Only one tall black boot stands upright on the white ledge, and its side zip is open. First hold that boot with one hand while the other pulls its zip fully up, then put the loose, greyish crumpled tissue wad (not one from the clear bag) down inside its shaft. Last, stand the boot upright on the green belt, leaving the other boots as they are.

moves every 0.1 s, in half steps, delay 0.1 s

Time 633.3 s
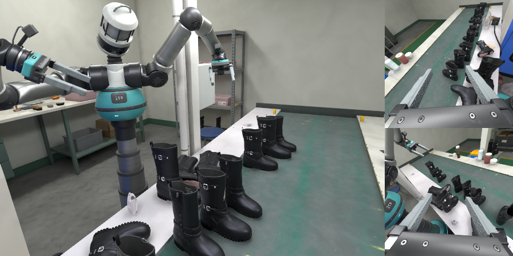C518 R423515417580549535523529407080e339524438 L531529501499551414400508505080e499464505

hold
R500496500 L500496500
R500484500e500484500 L500484500e500482500
R500466500e500466500 L500466500e502466500
R500454500e500454500 L500454500e500456500
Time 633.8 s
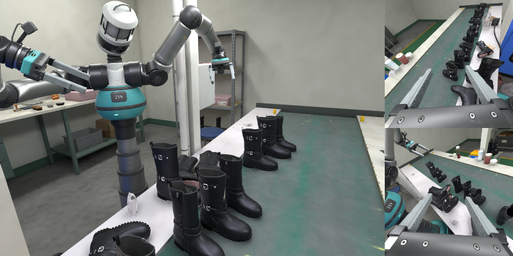C518 R423513417580549535523529407080e339522438 L531526501499551414400508505080e499462505

R500448500e502450498 L500448500e496454500
R500450500e502454498 L500450500e496456500
R500454500e502458500 L500456500e498458500
R500460500e500460500 L500460500e500460500
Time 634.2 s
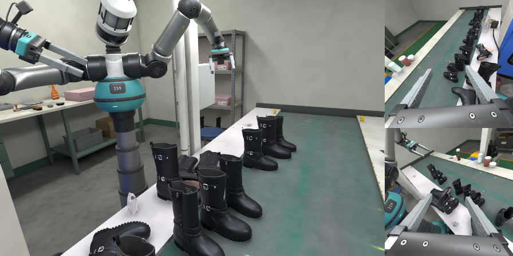C518 R423502417579549535523529407080e339512438 L531515501499551414400508505080e498452505

R500462500e500462500 L500462500e502460500
R500464500e498460502 L500462500e502460500
R500472500e496464502 L500470500e506462502
R500484500e496480502 L500486500e506478502
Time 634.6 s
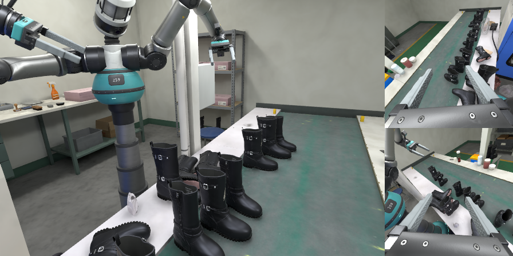C518 R423493417579549535523529407080e339503438 L531506501499551414400508505080e498443505

hold
hold
hold
hold
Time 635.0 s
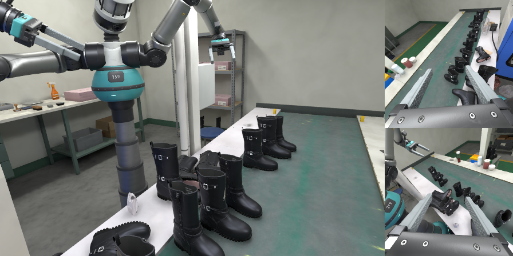C518 R423492417580549535523529407080e339501438 L531506501499551414400508505080e499441505

R512522509494506502497 L521498485502492498496e488490497
R525546515486510505493 L542496466504482498490e476484493
R535566524480514507500 L559492453504476496500e472492472
R540580528477518509495 L571490444506470496494e473504454
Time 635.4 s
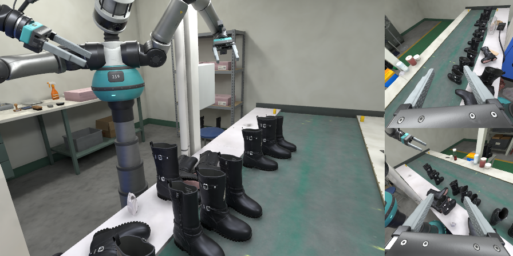C518 R427499419580553527518523404073e336503440 L537505496507553415400508497070e496439504

R544588533477518511500 L580492440508468496500
R544586533479518513494 L580492438508466496494
R544586535483516513500 L578492440508466496500
R542584534485514511494 L578490440508468496494
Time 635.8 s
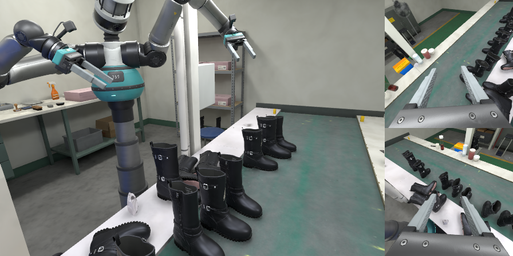C518 R435516426578562509504509401062e332508443 L552504485525557422403511477059e491441493

R542584536487512511500 L578490440506468496500
R542586538491510510493 L578492440506466498494
R542584540496508506500 L577492442508466498500
R542582542500506504494 L575490442508466500494
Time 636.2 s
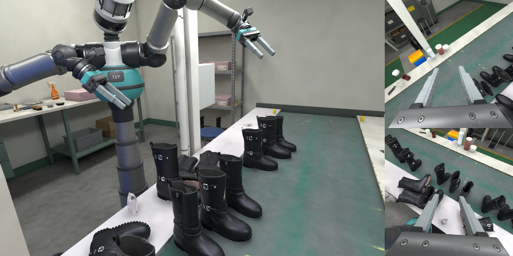C518 R446536435573568496494500400049e336513442 L571502471545561435413514453047e486447482

R542584542500506502500 L575490442508466500500e498538466
R542584542500504502494 L577492442508466500493e508540472
R540582542500504502500 L575492444508468500500
R540582540500506504495 L573494444508468502494
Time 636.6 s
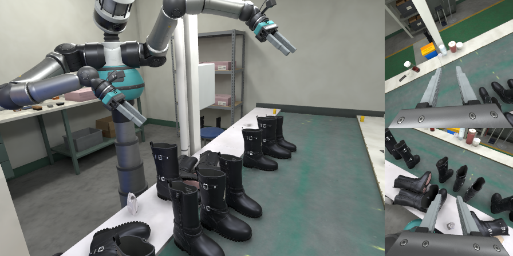C518 R455554445572569493491500400037e345525443 L587500458558565452427516434034e486455474

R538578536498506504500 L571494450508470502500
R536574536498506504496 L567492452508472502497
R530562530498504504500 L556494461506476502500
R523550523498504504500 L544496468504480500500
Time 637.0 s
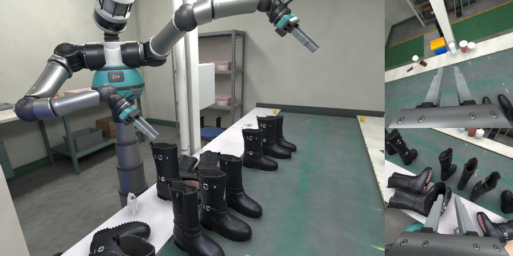C518 R462569452570571490487499401028e354538447 L601499448564569467440519422025e496467473

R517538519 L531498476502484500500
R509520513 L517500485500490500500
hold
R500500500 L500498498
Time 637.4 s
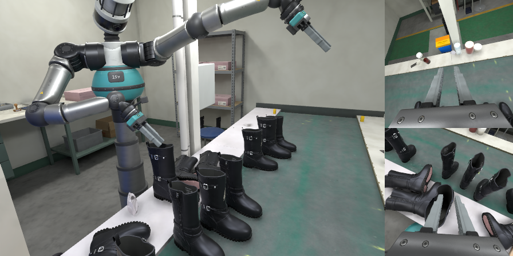C518 R466578456569572488485498401028e359544451 L608498443567571477450520416025e506473479

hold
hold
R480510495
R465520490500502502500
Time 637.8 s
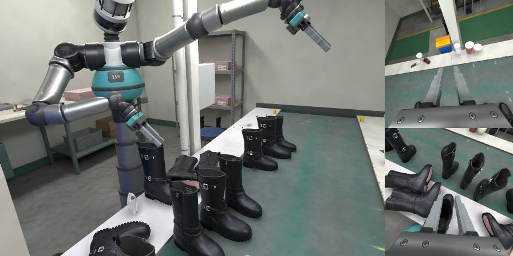C518 R466578456569572488485498401028e359544451 L608498443567570477450520416025e506473479

R474534493
R490554497e491508510
R492574498
R488588491499502512472
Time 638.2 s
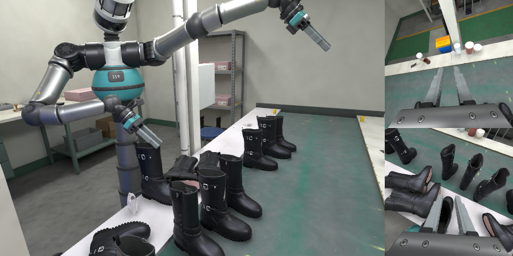C518 R464579455573568488485499401028e354544452 L608498444567570477450520416025e506473479

R502502496500500500500 L504504494
hold
R493496490498502504508
hold
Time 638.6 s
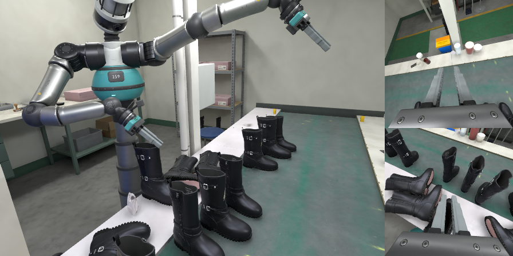C518 R466580456575566490486500401011e354545453 L608498444567570476450520416025e506473479

hold
hold
hold
hold
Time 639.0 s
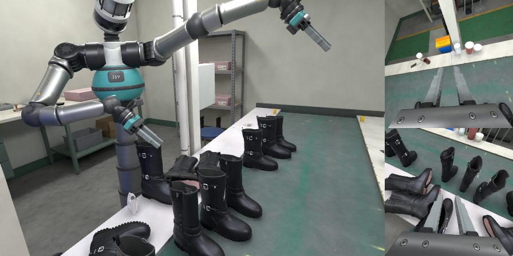C518 R465578455574566488485499401028e354544453 L608498443567570477450520416025e506473479

R494492502500500504496
R488478505500500506500
R480478507500500506500
R469492508501498510504
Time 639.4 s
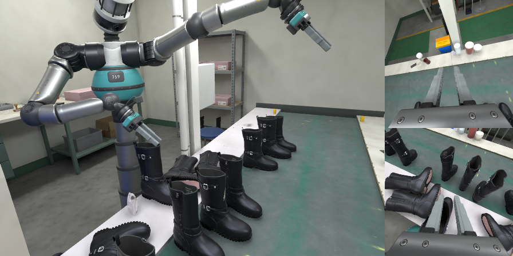C518 R463576455572568488485499401024e354543452 L608498443567570477450520416025e506473479

R463498508501498510500e482482491
R465498510499500510500e482484493
R478500507
R494500502500500502500
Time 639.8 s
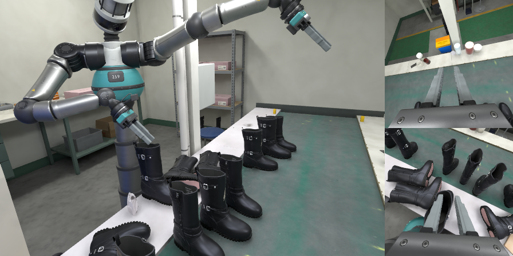C518 R456575457567573489486498401028e350540450 L608498443567570477450520416025e506473479

hold
hold
hold
hold
R502510498
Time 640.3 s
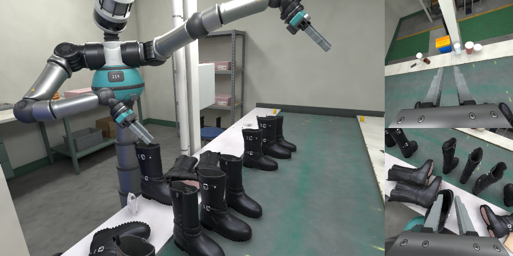C518 R456575457567573489486498401028e350540450 L608498443567570477450520416025e506473479

R504522496
R506534496
R508540496
R508542496
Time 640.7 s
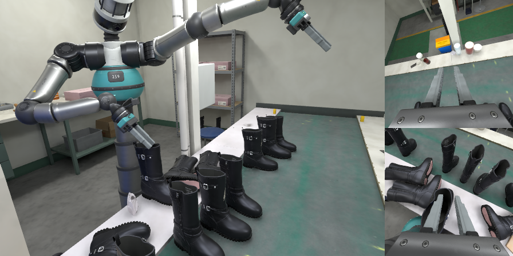C518 R457580456567573489486498401028e350541452 L608498443567570477450520416025e506473479

R506542494500498498500
R506534494
R504526494
R502516498
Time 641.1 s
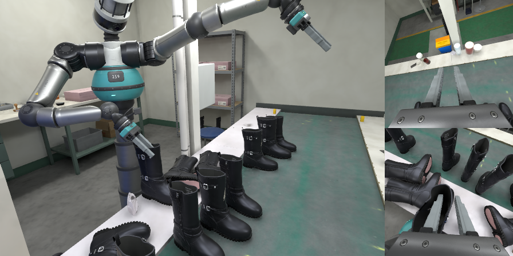C518 R458588455568573489487498401028e351544454 L608498443567570477450520416025e506473479

hold
hold
R500500500500500500472
hold
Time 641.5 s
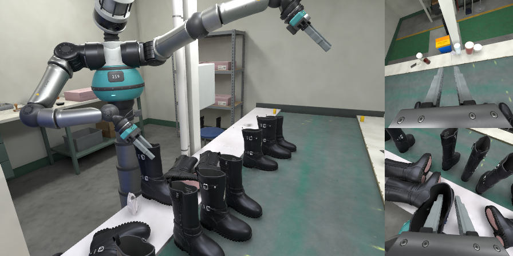C518 R459590455568573489487498401028e351545455 L608498443567570477450520416025e506473479

hold
hold
hold
hold
hold
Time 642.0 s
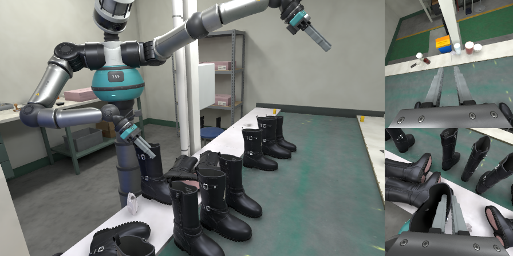C518 R459590455568573489487498401010e351545455 L608498443567570477450520416025e506473479

hold
R502490500
R506482498
R521482491
R535490486
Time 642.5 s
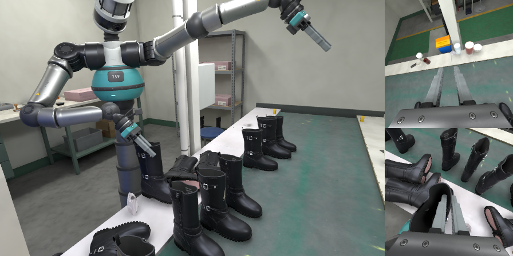C518 R460588455567573489487498401010e352545454 L608498443567570477450520416025e506473479

R543492484
R543494484e541496486
R537502486e535496490
R529506488e528500496
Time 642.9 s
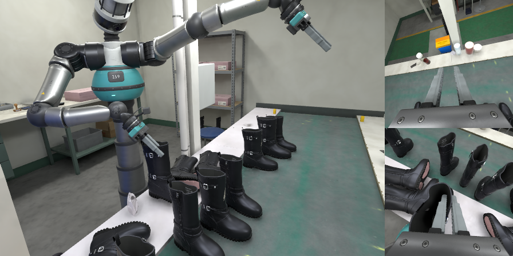C518 R468587452568573490487498401010e360544451 L608498443567570477450520416025e506473479

R514510495e516504501
R504512498e504504504
R500508500e502502504
R500502500
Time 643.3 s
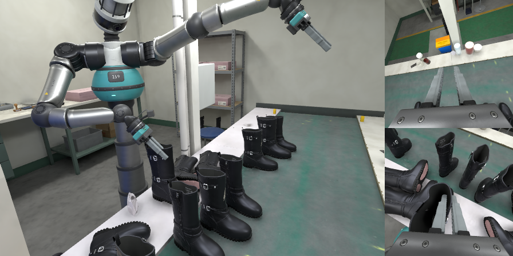C518 R472590450568573489487498401010e364545451 L608498443567570477450520416025e506473479

hold
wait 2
L500502502
L504506504500496498500
L512510507500492496500
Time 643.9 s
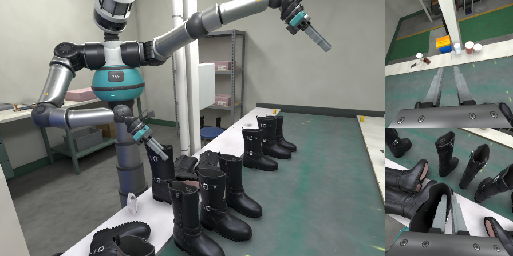C518 R472590450568573490487498401010e364545452 L608499443567570477450520415025e506473479

L517514511502490492500
L521518517503488490500
L525522521503484486500
L528524528503482484500
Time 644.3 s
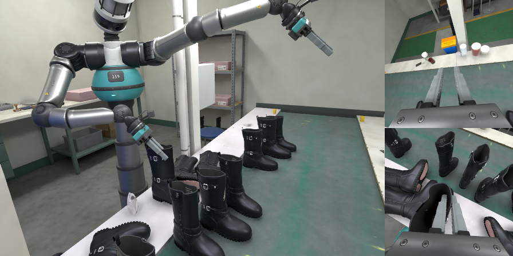C518 R472590450568573489487498401010e364545452 L611501446572567483457523413025e506476477

L530524530503480480500
L532524534503480476500
L532522536504480472500
L530516538504482468500
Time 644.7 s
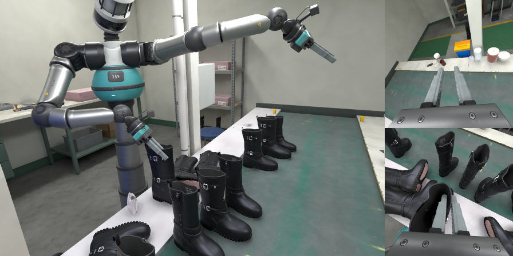C518 R472590450568573489487498401010e364545452 L619507454584554498477532408025e505485474

L526512540504484464500
L520504535504488460500
L512498531505492456500
L505494522507498454500
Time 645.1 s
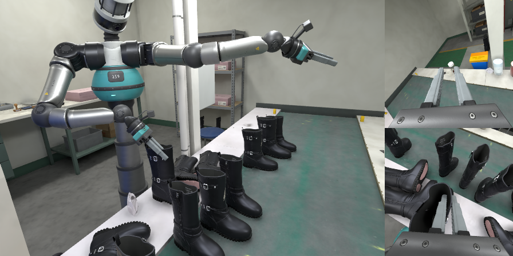C518 R472590450568573489487498401010e364545452 L624510461594532508495538407025e502499470

L495490514507506454500
L484488501507512454500e476582507
L471486490507520452500
L457490474509528454500e471592524
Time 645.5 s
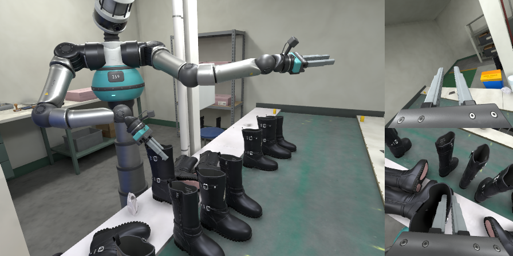C518 R472590450568573489487498401010e364545452 L622507464600493504506542410025e497517471

L444496465510536459500e470592534
L431506454512542465500e466590542
L415522441514550471500e463586548
L401536436517556477500e463582556
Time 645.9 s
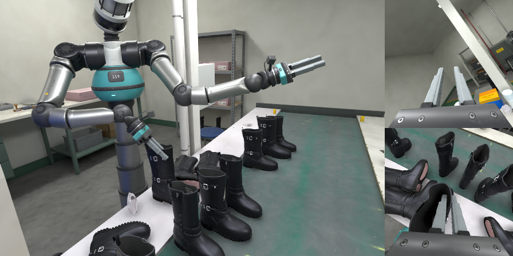C518 R472590450568573489487498401010e364545452 L609507455590466474494549413025e490536477

L389550438519558485500e460576564
L377568441520562493500
L367584446524562499500
L360596458528562506500
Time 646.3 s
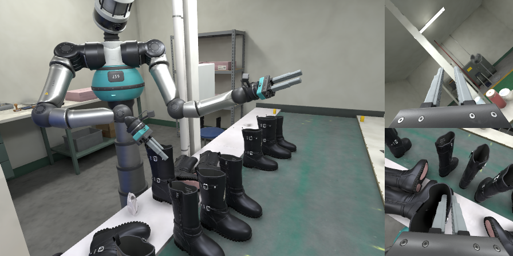C518 R472590450568573489487498401010e364545452 L584520441566466433464563432025e481553490

L353604472529560514500
L348610489533558520500
L347612505535556522500
L351614522537552526500
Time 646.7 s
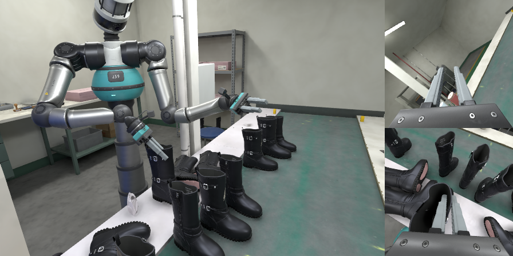C518 R472590450568573489487498401010e364545452 L551543436532491406433569471025e471564508

L356606538538546528500
L361600550538542528500e464510572
L368590561538538530500e466506564
L376580567538534530500
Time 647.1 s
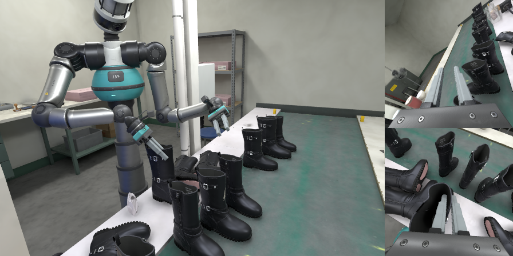C518 R472590450568573489487498401010e364545452 L524564443502519402419557509025e461568525

L386568572538530528500
L395558576537526526500
L408546575533522522500
L420538568529518520500e478490541
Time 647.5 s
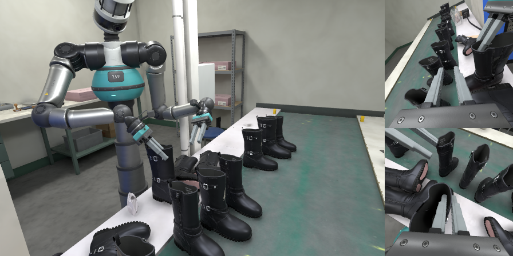C518 R472590450568573490487498401010e364545452 L495581460472545415414528543025e454567539

L432530562527516518500e480490531
L443522555525512515500
L455514548519510513500
L466510536516508509500
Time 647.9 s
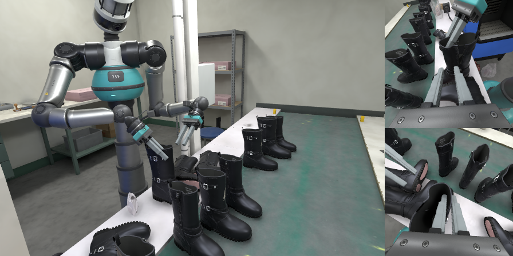C518 R472590450568573489487498401010e364545452 L482586472459555428417509555025e449565548

L477508525512506507500
L487504513
L496500506
hold
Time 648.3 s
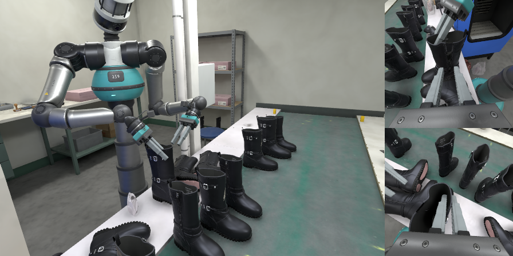C518 R472590450568573489487498401010e364545452 L477588478453559434419500559025e448563551

L500500500
hold
L500504498
L496522494500504502500e508500504
L495544490500506502497e518498509
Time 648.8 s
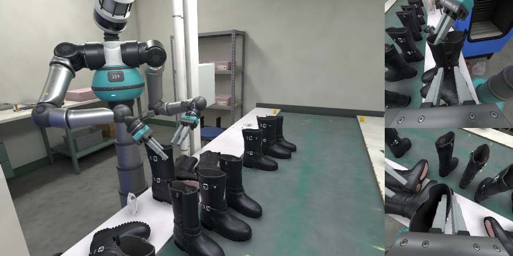C518 R472590450568573489487498401010e364545452 L476589478452559434419500559025e448563551

L493564486498508502500e516502501
L491576481498510500500
L489576479498508500500
L489568481498506500500
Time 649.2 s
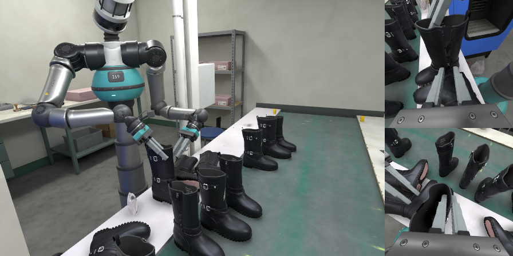C518 R472590450568573489487498401010e364545452 L475603474447557437423500564022e451564551

L489552485
L491536487
L492518494
hold
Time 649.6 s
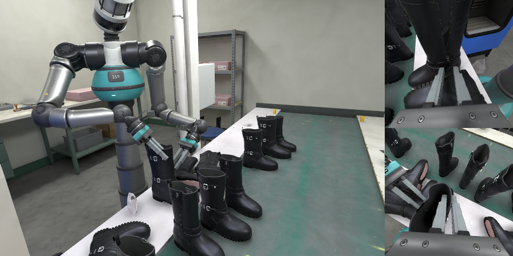C518 R472590450568573489487498401010e364545452 L472613471446556438425500566022e452565547

hold
hold
L498502496
L494504492
L491506487
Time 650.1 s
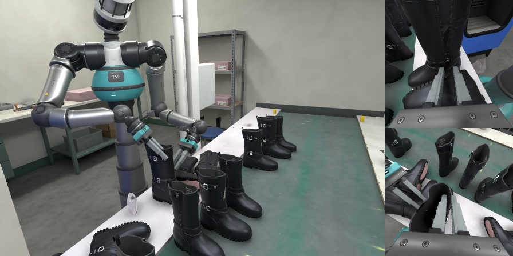C518 R472590450568573489487498401010e364545452 L472614470446557438425500566022e452565547

L487506485
L487506483
L487508485
L489506487
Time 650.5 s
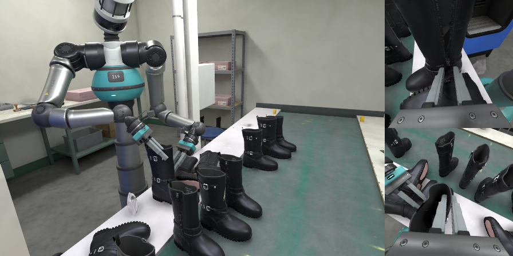C518 R472590450568573489487498401010e364545452 L470615468446556438425500566022e451566545

L493504490
L496502494502500500500
hold
hold
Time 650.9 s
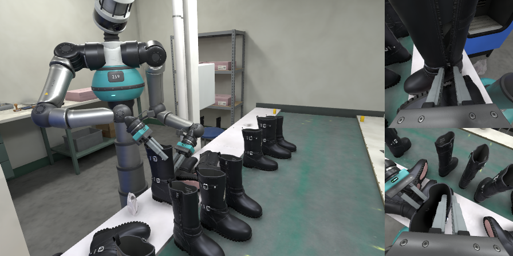C518 R472590450568573489487498401010e364545451 L468616465446557438424500565021e450566544

L498500498498500500479
hold
hold
hold
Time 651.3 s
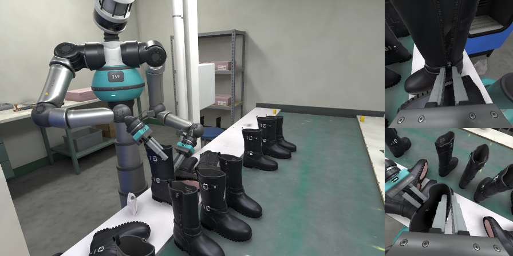C518 R472590450567573489487498401010e364545451 L469616465447557438424500565012e450566544

hold
hold
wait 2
L498484500
L498468500
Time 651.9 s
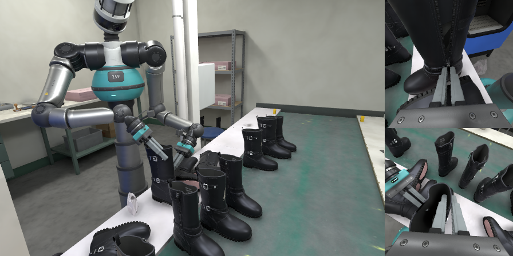C518 R472590450567573489487497401010e364545451 L468616465446557438424500565007e450566544

L496454498
L496446498
L494442498
L494442498
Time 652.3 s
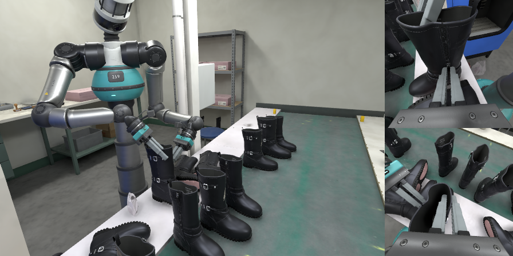C518 R472590450568573489486498401010e364545451 L468606465447558438424500565007e449565545

L494440496
L494442496
L496448496
L496456496
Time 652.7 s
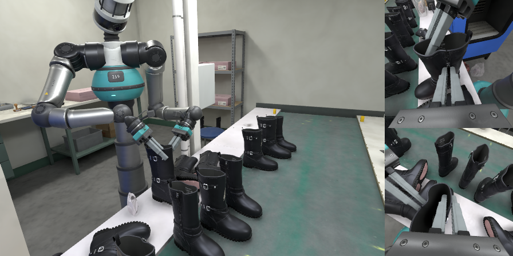C518 R472590450568573489486498401010e364545451 L467594465447558438424500566007e448565546

L496466496
L498478496
L498488496
hold
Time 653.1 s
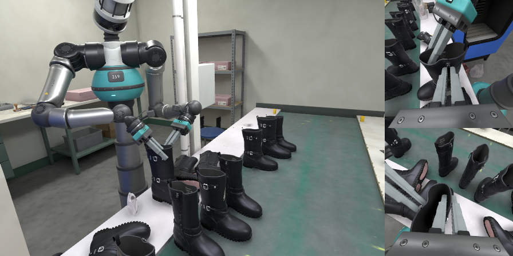C518 R472590450568573489486498401010e364545451 L466589465446557438425500566007e449565546

L500496498
hold
R502502504500500500514 L500496498500500500514
hold
hold
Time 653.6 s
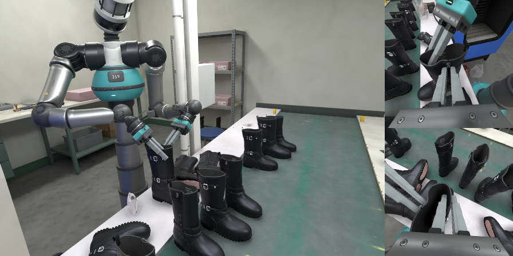C518 R472590450568573490487499401015e364545451 L466588465446557438425500566012e449565546

hold
R498498498 L502500500
R494482500 L510494509
R490462499 L521486517500496500500
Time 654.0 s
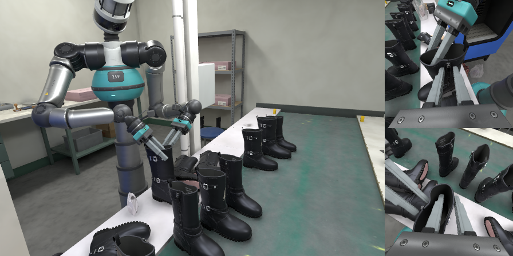C518 R472590450568573490486498401024e364545451 L466588465446557438425500566020e449565546

R486442501 L533474516498486502500
R482430499502498504508 L540468506498476502500
R474416493503490510500e497440456 L540466496498470502500
R469406486503484518513e501418446 L541466488498468502503
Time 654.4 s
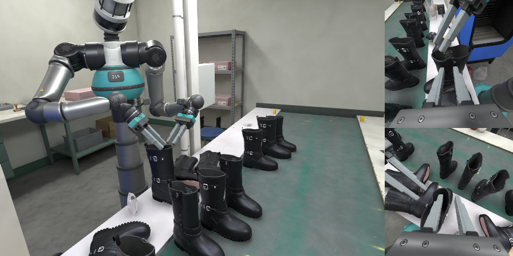C518 R468576450566574491488499401032e362540448 L474582468454556431417500555021e450565548

R463412484505480524500 L544460470498472500500
R459434486504480528511 L543452452498480500500
R457490484502480530500 L534450432498498500500
R455546481498482530511 L521454419500514500500e596510437
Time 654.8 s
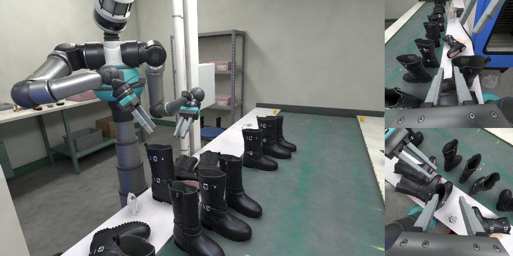C518 R461561448554584500500500400049e363523438 L482574462466555424409500540024e451566543

R451580479498484532500 L511460414502524498500e617498443
R449590477496486532508 L505464418502528498503e616484440
R445584475494486534500 L502470432502526500500e588480439
R443572473494484534505 L501478450502520500500e563480452
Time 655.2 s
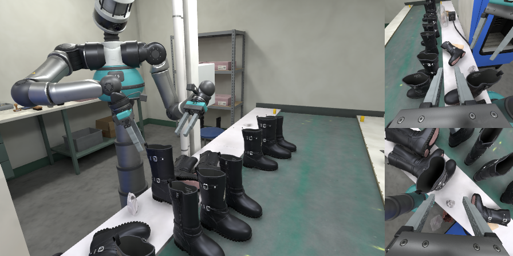C518 R449577442530595503514499401068e363522437 L485564442453556432417500556027e474566530

R442574471494484532500 L499488474500512500500e535486476
R447582475494486530500 L500496492
R463596484495492522500
R480602491495496510500
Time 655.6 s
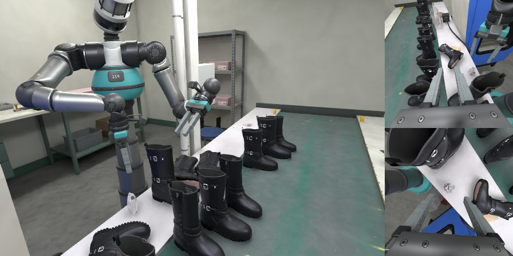C518 R437595436507600501525499403073e366524438 L485562437448556436422500563027e483562523

R492590496498498504500
R498570498
R502536500
R500512500
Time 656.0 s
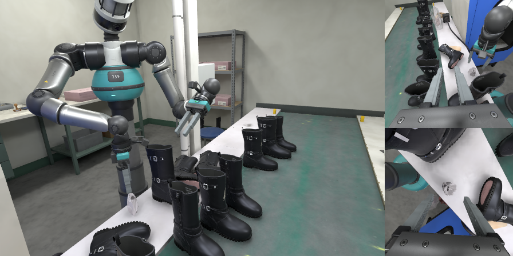C518 R436612435503600500526499403073e370532442 L485562437448556435422500563027e483563523

hold
hold
R502512500
R502528500
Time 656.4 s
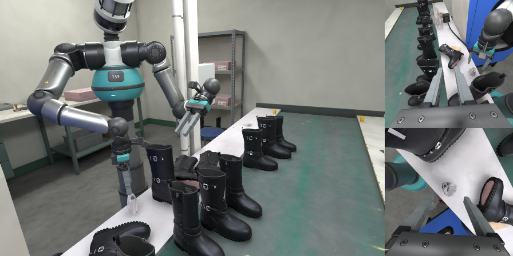C518 R436613435504600500526499403073e370532442 L485562437448556435422500563027e483563523

R502542502
R504550500
R504554500
R504552500
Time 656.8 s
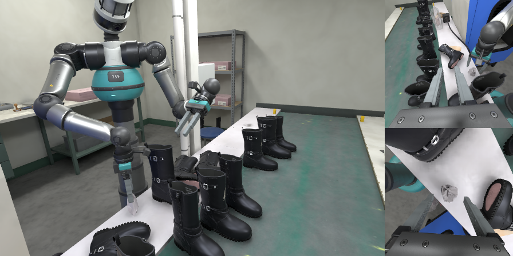C518 R437621435504600500526499403073e373536445 L485562437448556435422500563027e483563523

R502546500
R502534500
R502518500
hold
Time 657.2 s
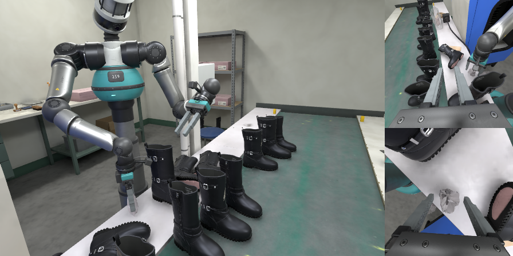C518 R437632435504600500526499403073e377540448 L485562437448556435422500563027e483563523

R500500500
R498500500500500500495
hold
R500500500500500500495
R500500500500500500495
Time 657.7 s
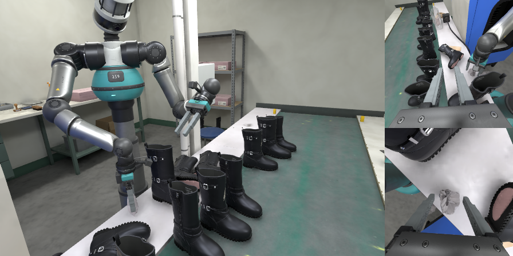C518 R437632435504600500526499403068e377541448 L485562437448556435422500563027e483563523

hold
R500500500500500500495
hold
R500500500500500500495
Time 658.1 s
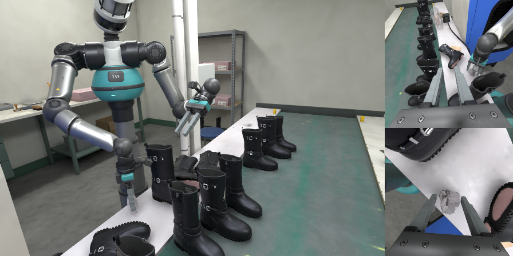C518 R437632435504600500526499403058e377541448 L485562437448556435422500563027e483563523

hold
R500500500500500500495
hold
R500500500500500500495
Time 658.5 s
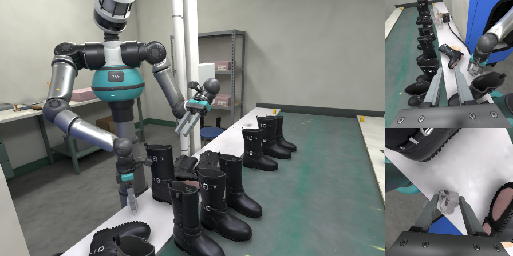C518 R437632435504600500526499403048e377541448 L485562437448556435422500563027e483563523

hold
hold
R500500500500500500495
R500500500500500500495
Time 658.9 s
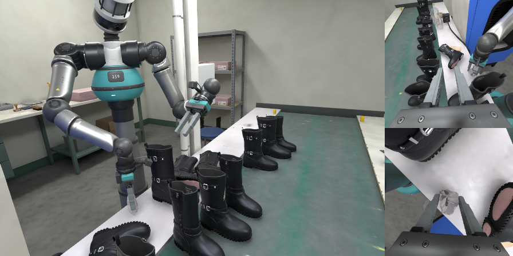C518 R437632435504600500526499403045e377541448 L485562437448556435422500563027e483563523

R500500500500500500504
hold
R500500500500500500504
R500494500
R500474498500500500504
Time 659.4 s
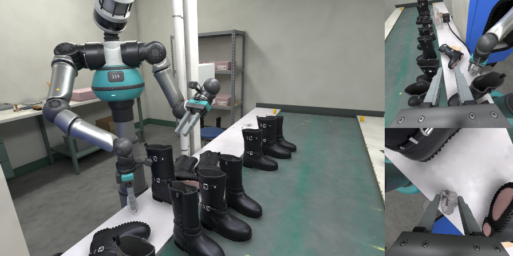C518 R437632435504600500526499403041e377541448 L485562437448556435422500563027e483563523

R500448498
R502424500500500500504
R502408498
R502402500502498500504
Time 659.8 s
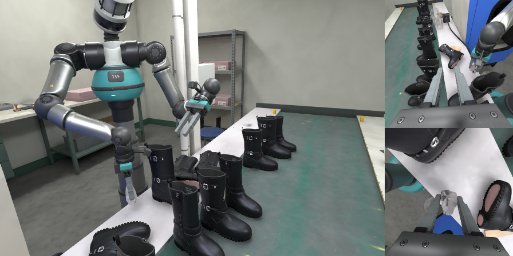C518 R437622435504600499526498403039e373536445 L485562437448556435422500563027e483563523

R504402502502496500500
R510402507500490500504
R517404513500482500500
R523412517500474498500
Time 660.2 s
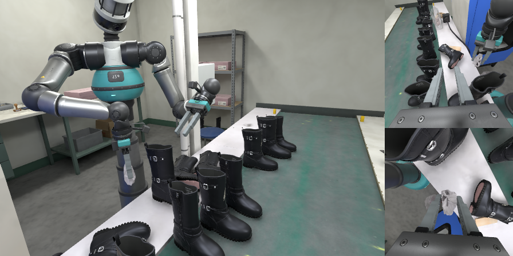C518 R439597436505600499532498405036e370527439 L485562437448556435422500563027e483563523

R529420522500468498504
R531432524500466498500
R533438526500466498500
R531444526500466498500
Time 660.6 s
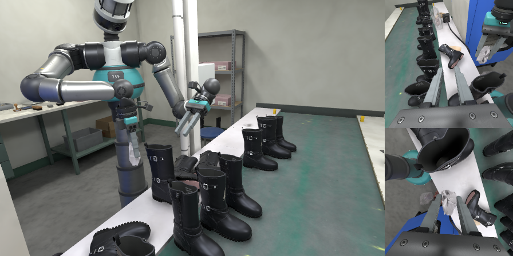C518 R444582441506600500551497414035e373518436 L485562437448556435422500563027e483563523

R530448528500466498504
R532452530500466496500
R534458534500466496500
R536466540500466496500
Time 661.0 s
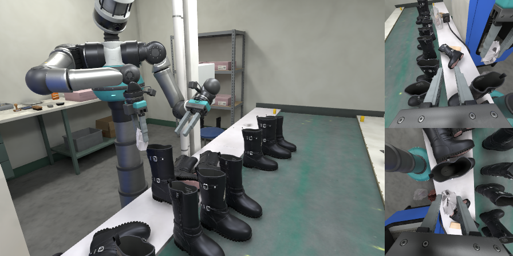C518 R451569448508600502573495432034e379512435 L485562437448556435422500563027e483563523

R538476544500466496500
R534494544500472498500
R528508542500480498500
R516508527500490498500
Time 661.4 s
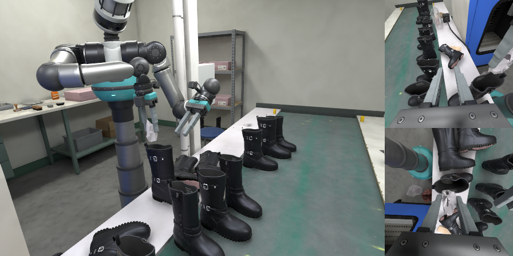C518 R459566457509600503587494451034e388510436 L485562437448556435422500563027e483563523

hold
hold
hold
R500512500
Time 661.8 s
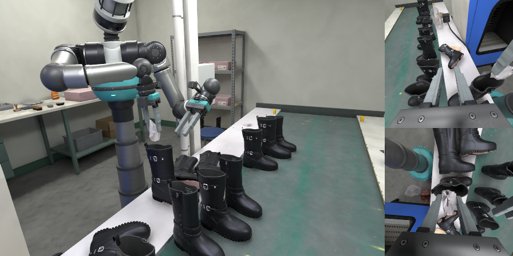C518 R460566460510599504588493453034e390511437 L485562437448556435422500563027e483563523

R498524502
R498534502
R500538500498498500500
R502540500
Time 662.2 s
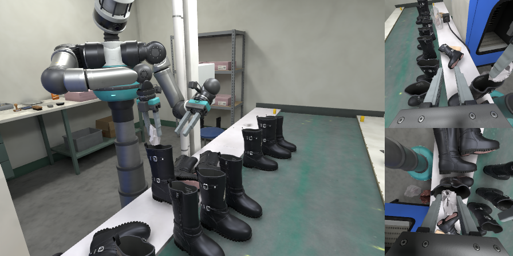C518 R460572460510599504588493453034e390513437 L485562437448556435422500563027e483563523

R502542500
R502546500
R502552498
R504558498
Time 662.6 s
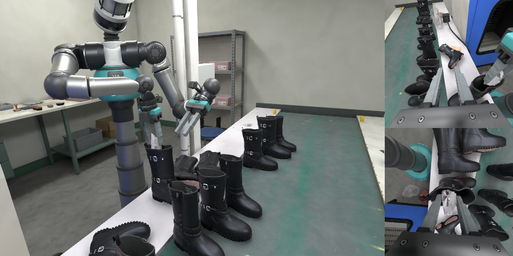C518 R460580460510599503588493454034e390517439 L485562437448556435422500563027e483563523

R504560498
R504562500
R504560500
R504552500
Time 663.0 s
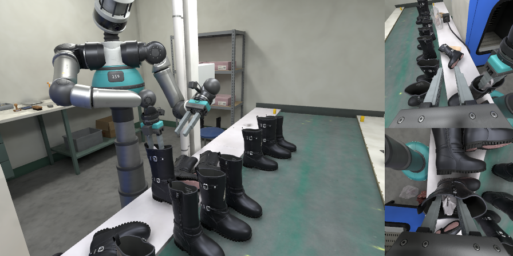C518 R461593460509599503588493454034e391524441 L485562437448556435422500563027e483563523

R504540500498500500511
R502522500
R500506500500500500500
hold
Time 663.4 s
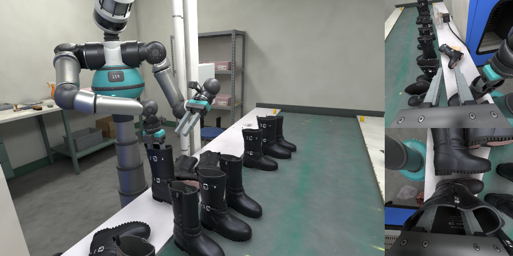C518 R462602460510600503588493454045e392528444 L485562437448556435422500563027e483563523

hold
R500500500
hold
hold
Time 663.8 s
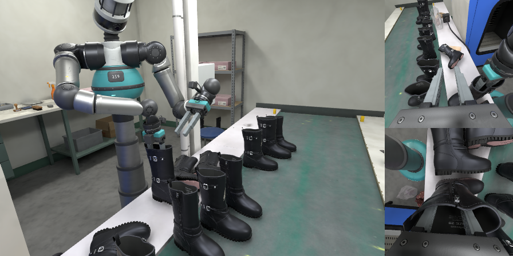C518 R462602459509600503588493454045e392528444 L485562437448556435422500563027e483563523

hold
hold
hold
hold
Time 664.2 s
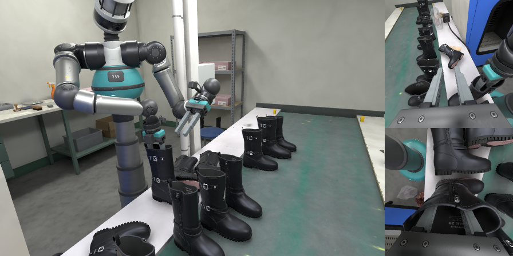C518 R462602460509600503588493454045e392528444 L485562437448556435422500563027e483563523

hold
hold
hold
R500494500e500494500 L500494500e500494500
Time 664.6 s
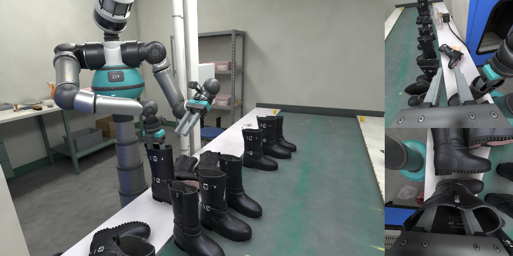C518 R462602460510600503588493454045e392528444 L485562437448556435422500563027e483563523

R500482500e500482500 L500482500e500482500
R500468500e500468500 L500468500e500468500
R500458500e500460500 L500458500e502460500
R500448500e498454498 L500448500e504456498
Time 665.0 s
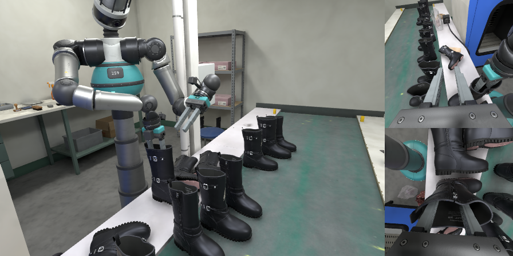C518 R462597460510600503588493454045e392524444 L485557437448556435422500562027e483559523

R500450500e500454498 L498450500e502456498
R500454500e500456498 L500454500e500458498
R500458500e500458500 L500458500e500458500
R500458500e500458500 L500460500e500458502
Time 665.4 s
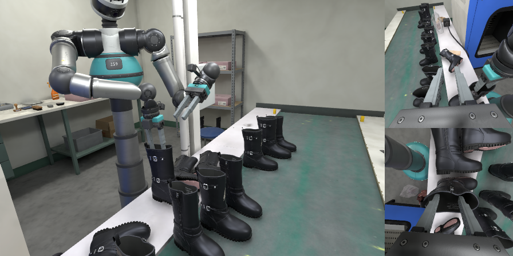C518 R462586459510600503588493454045e392514443 L485546437448556435422500562027e484549523

R500460500e500460500 L500462500e500458502
R500460500e500460500 L500460500e500460500
R500462500e500460500 L500460500e500460500
R500460500e500460500 L500458500e500460500
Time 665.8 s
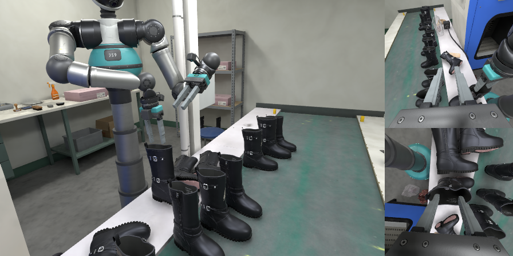C518 R462578459510600503588493454045e392505443 L485538437448556435422500563027e484540523

R500460502e500460500 L500460500e500460500
R500460502e500460500 L500460500e498460500
R500460500e500460500 L500462500e498460502
R500466500e500462502 L500466500e498460504
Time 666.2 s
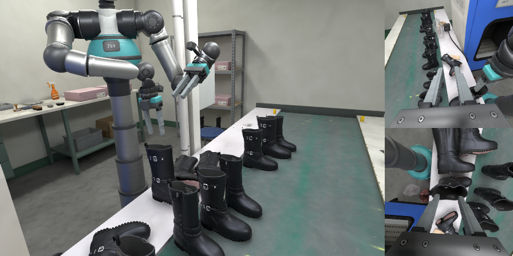C518 R462568460510600503588493454045e392496443 L485528437448556435422500563027e484531523

R500478500e502470504 L500478500e494466506
R500490500 L500490500
hold
L500500500
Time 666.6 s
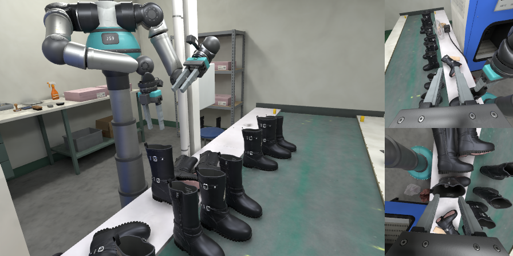C518 R462564460510600503588493454045e392490444 L485524437448556435422500563027e483524523

hold
hold
R492484496502500498500 L492506498504506494500
R480472491508502496500 L484516495511514491500
R457476482516502493500 L476526493515520487500e533484486
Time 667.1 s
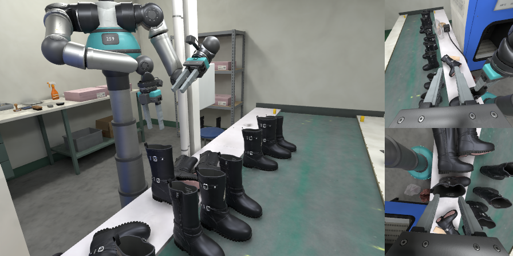C518 R461563459510599503588493453045e391489443 L484525437448557437423500564027e483524523

R435484472525502489500 L474532495517524483500e543476488
R426488470529504488500 L474534497517524479500e539476482
R424490470529504488500 L476534499517526479500e535476478
R423488472529502488500 L478536499515526481500e535476476
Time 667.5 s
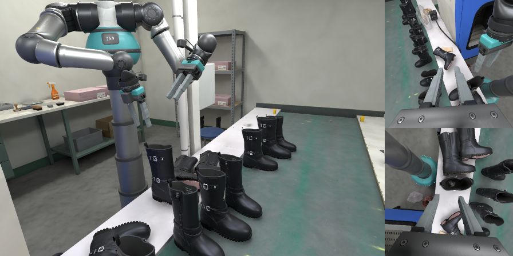C518 R451559454516597516587494451045e373488439 L480530436446569451433500574027e491520520

R427486472529502490500 L480534499513524479500e528478474
R435486476527504491500 L480534501513524479500e524478471
R449488483520504495500 L482534503513526479500e522478471
R472494492 L484534505511526477500e514484473
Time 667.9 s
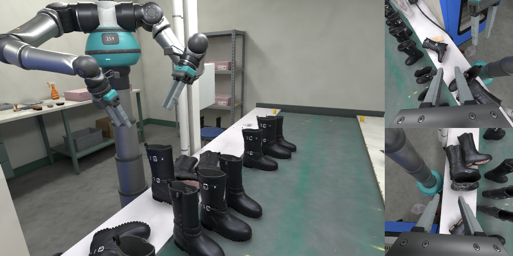C518 R433556447525589538585498448045e354488440 L474539435452583473451500587027e498515514

L486534505509526476500
L486534507507526476500
R500500500500500500500 L485536509507526476500
L485536509505526476500
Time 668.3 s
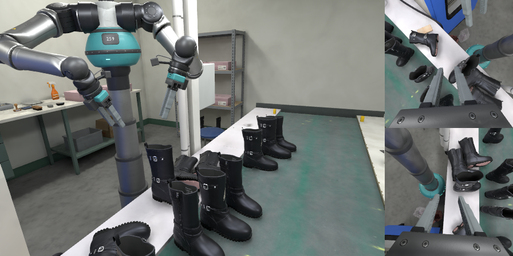C518 R430555446526587541585500447045e351487441 L470547436464592488469501595027e499513508

L487536511505528476500
L491536514503526476500
L493536516503526476500
L493536518501526476500
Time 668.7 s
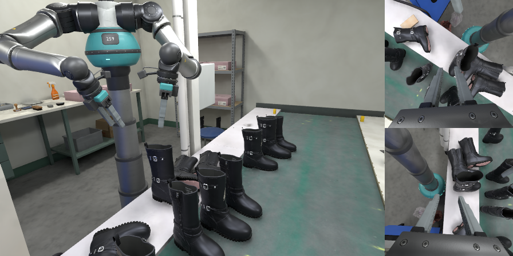C518 R430555446526587541585500447045e351487441 L467555439480598497489501599027e497513504

L493538518499528476500
L495538522499528476500
L499538524497528478500
L500540528495528478500
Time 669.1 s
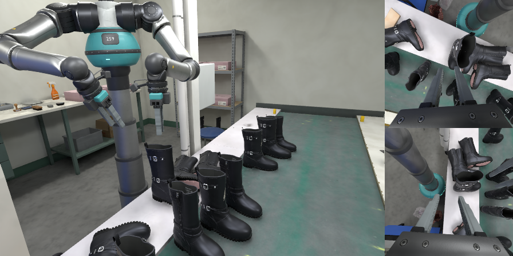C518 R430555446526587541585500447045e351487441 L466563443498600500510500599027e495514504

L500542530495526478500
L502536528495522482500
L503526522497518486500
L501514514498510492500
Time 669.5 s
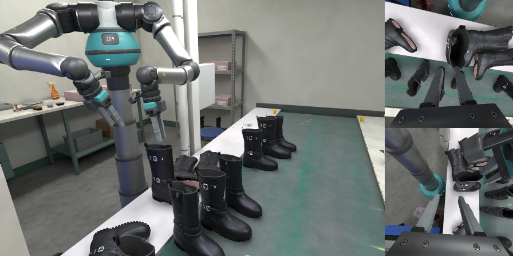C518 R430555446526587541585500447045e351487441 L466571448512599496527501596027e496515508

hold
hold
L494526498502502500500
L488552497
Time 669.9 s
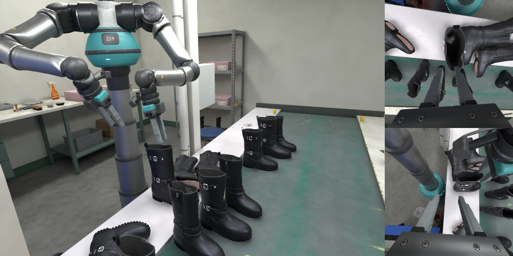C518 R430555446526587541585500447045e351487441 L466574451517598493533501594027e496516509

L490558499
L498552502
L500548502e494504502
L500544500
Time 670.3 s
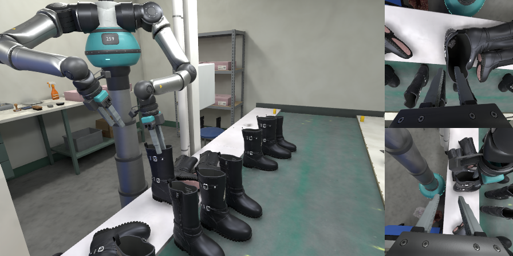C518 R430555446526587541585500447045e351487441 L464585450517598494534499594027e492518510

L500528498
hold
hold
L500498500500502500474
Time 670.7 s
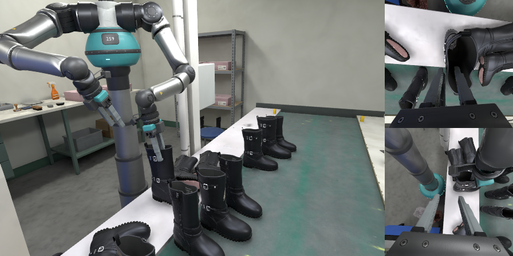C518 R430555446526587541585500447045e351487441 L464592450517598494534500594027e490519509

hold
hold
hold
hold
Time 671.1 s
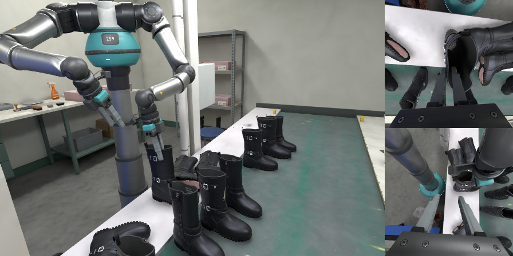C518 R430555446526587541585500447045e351487441 L464591450517598494535500594008e491519509

hold
hold
hold
L500478498
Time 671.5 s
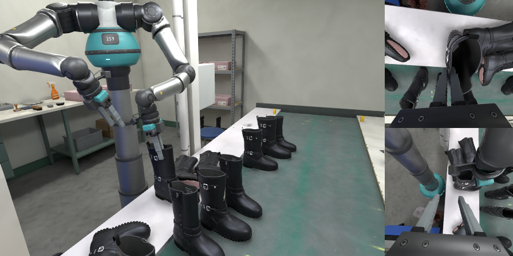C518 R430555446526587541585500447045e351487441 L464591450517598494535500594006e491519509

L500454498
L498432494500498500500
L498418496
L500412498498498500500
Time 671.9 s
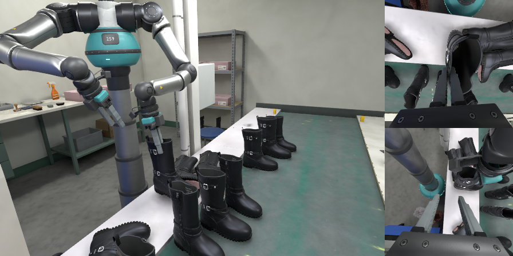C518 R430555446526587541585500447045e351487441 L464583450517598494534500594006e493517509

L506418504498494500500e520484493
L521440523500482500500e524486509
L538466540500470498500e526490532
L547486553500464498500
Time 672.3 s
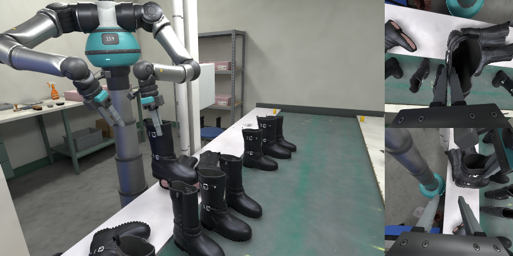C518 R430555446526587541585500447045e351487441 L466566452516599495528500596006e497514509

L555494551500464498500
L573498546500468498500
L590498537500474498500
L603498526500482498500
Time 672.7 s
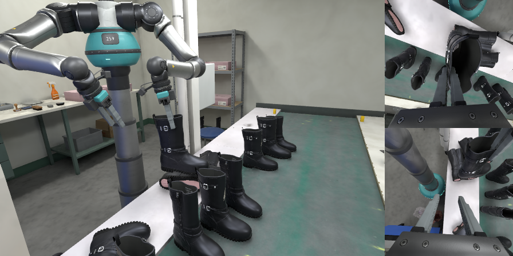C518 R430555446526587541585500447045e351487441 L478564462517599499502500600006e504511520

L605498516502488496500
L608498508502492496500e543450526
L606498502
L608496500
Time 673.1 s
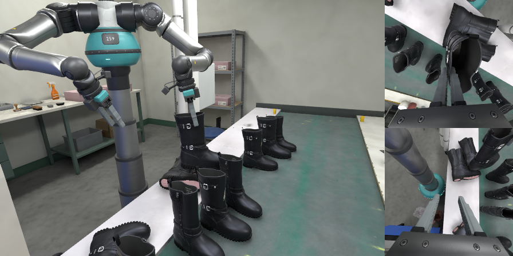C518 R430555446526587541585500447045e351487441 L501565467517598502491500600006e514501529

L606496498
L606496496500502498500
L606496496500504498500
L606496496502504498500
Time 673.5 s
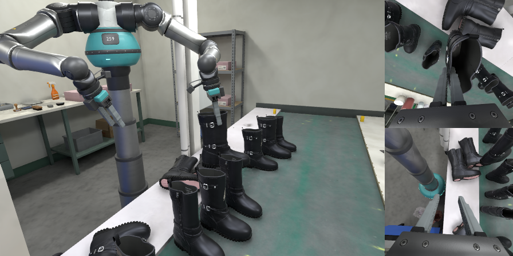C518 R430555446526587541585500447045e351487441 L524565466517598501492500600006e519493532

L604496500502504498500
L606496502500506498500
L606496506500508498500
L601498518502512498500
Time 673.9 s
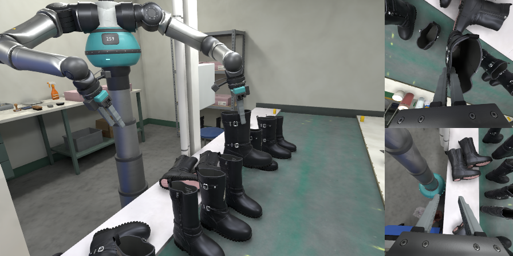C518 R430555446526587541585500447045e351487441 L545565466517598501495500600006e521490529

L592502529502518498500
L570520544502522498500
L541544550502522498500
L516566537502514498500
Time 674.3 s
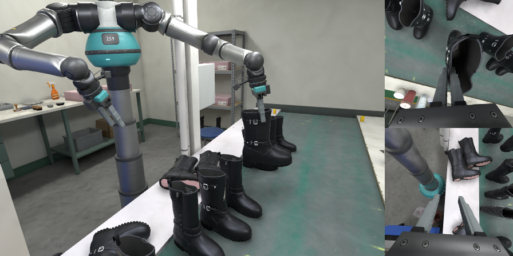C518 R430555446526587541585500447045e351487441 L566565470518598498506501600006e521489527

L505576516502506500500
L498570502502502500500
L498554500
L500528502
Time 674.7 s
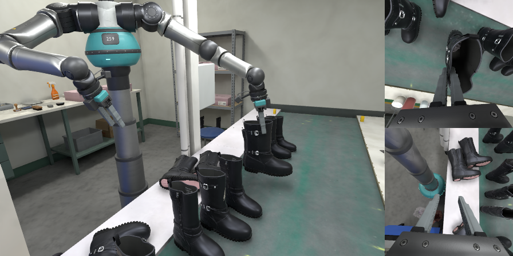C518 R430555446526587541585500447045e351487441 L570582476518598497515500599006e518495524

hold
hold
hold
L498504500
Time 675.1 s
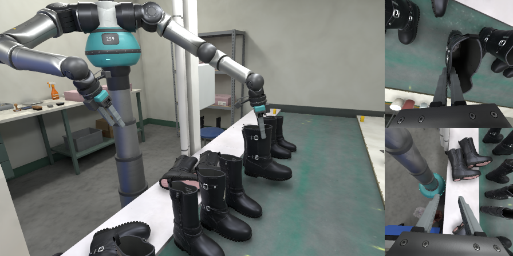C518 R430555446526587541585500447045e351487441 L570586476518598497515500599006e516497521

L498512500
L498520500
L500524500
L500524500
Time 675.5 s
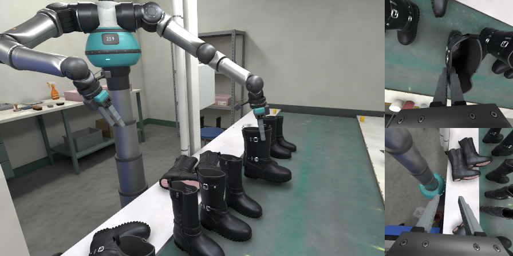C518 R430555446526587541585500447045e351487441 L570589476518598497515500599006e515499519

L500524500502502502500
L500520500
L498516498500500500519
L500508500
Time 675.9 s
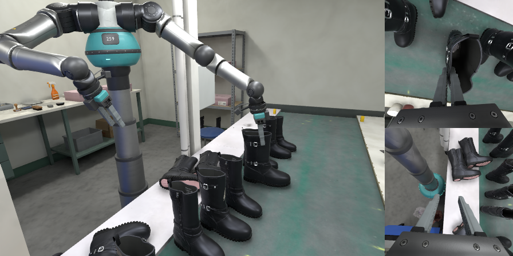C518 R430555446526587541585500447045e351487441 L570594476517599497515500599006e512500512

L500502500
hold
hold
hold
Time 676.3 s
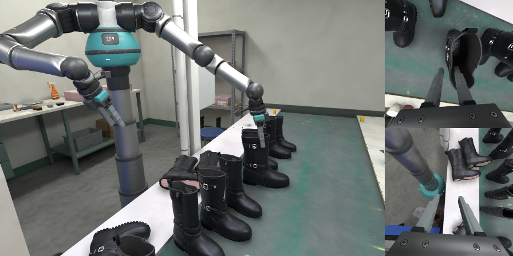C518 R430555446526587541585500447045e351487441 L570595476517598497515500599025e512500510

hold
hold
L502484500
L504466500
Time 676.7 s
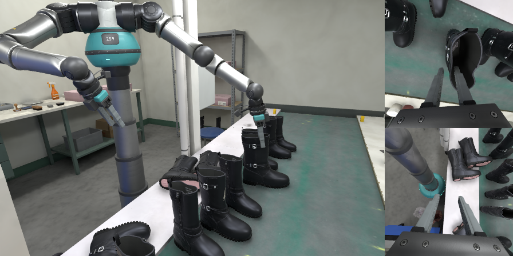C518 R430555446526587541585500447045e351487441 L570595476517598497515500599025e512501510

L508452500
L508442498
L510430495
L511422491
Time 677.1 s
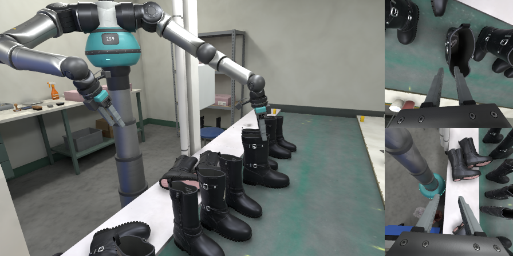C518 R430555446526587541585500447045e351487441 L571586476518598498515500599025e516497520

L511430491e521462521
L508446492e517468511
L504470494
hold
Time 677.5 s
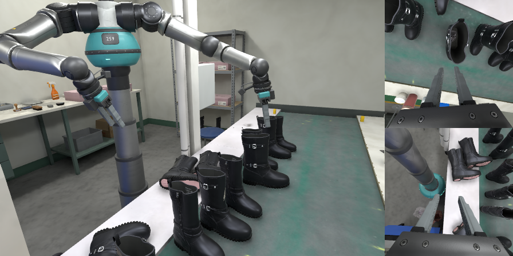C518 R430555446526587541585500447045e351487441 L573572475518598498515500599025e521490525

hold
L502500500
hold
L500500500
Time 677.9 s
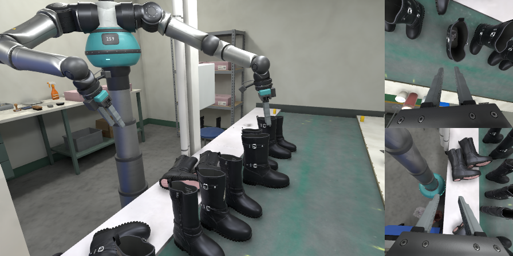C518 R430555446526587541585500447045e351487441 L573569474517598498515500599025e521489524

hold
hold
hold
hold
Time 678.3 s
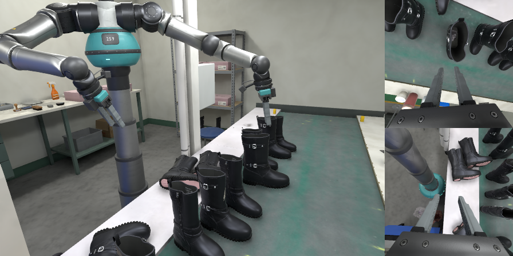C518 R430555446526587541585500447045e351487441 L573569474517598498515500599025e521489524

hold
hold
hold
hold
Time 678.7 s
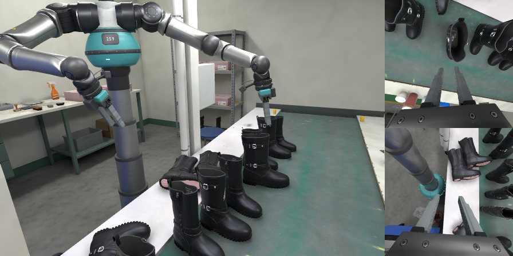C518 R430555446526587541585500447045e351487441 L573570474517598498515500599025e521489525

done
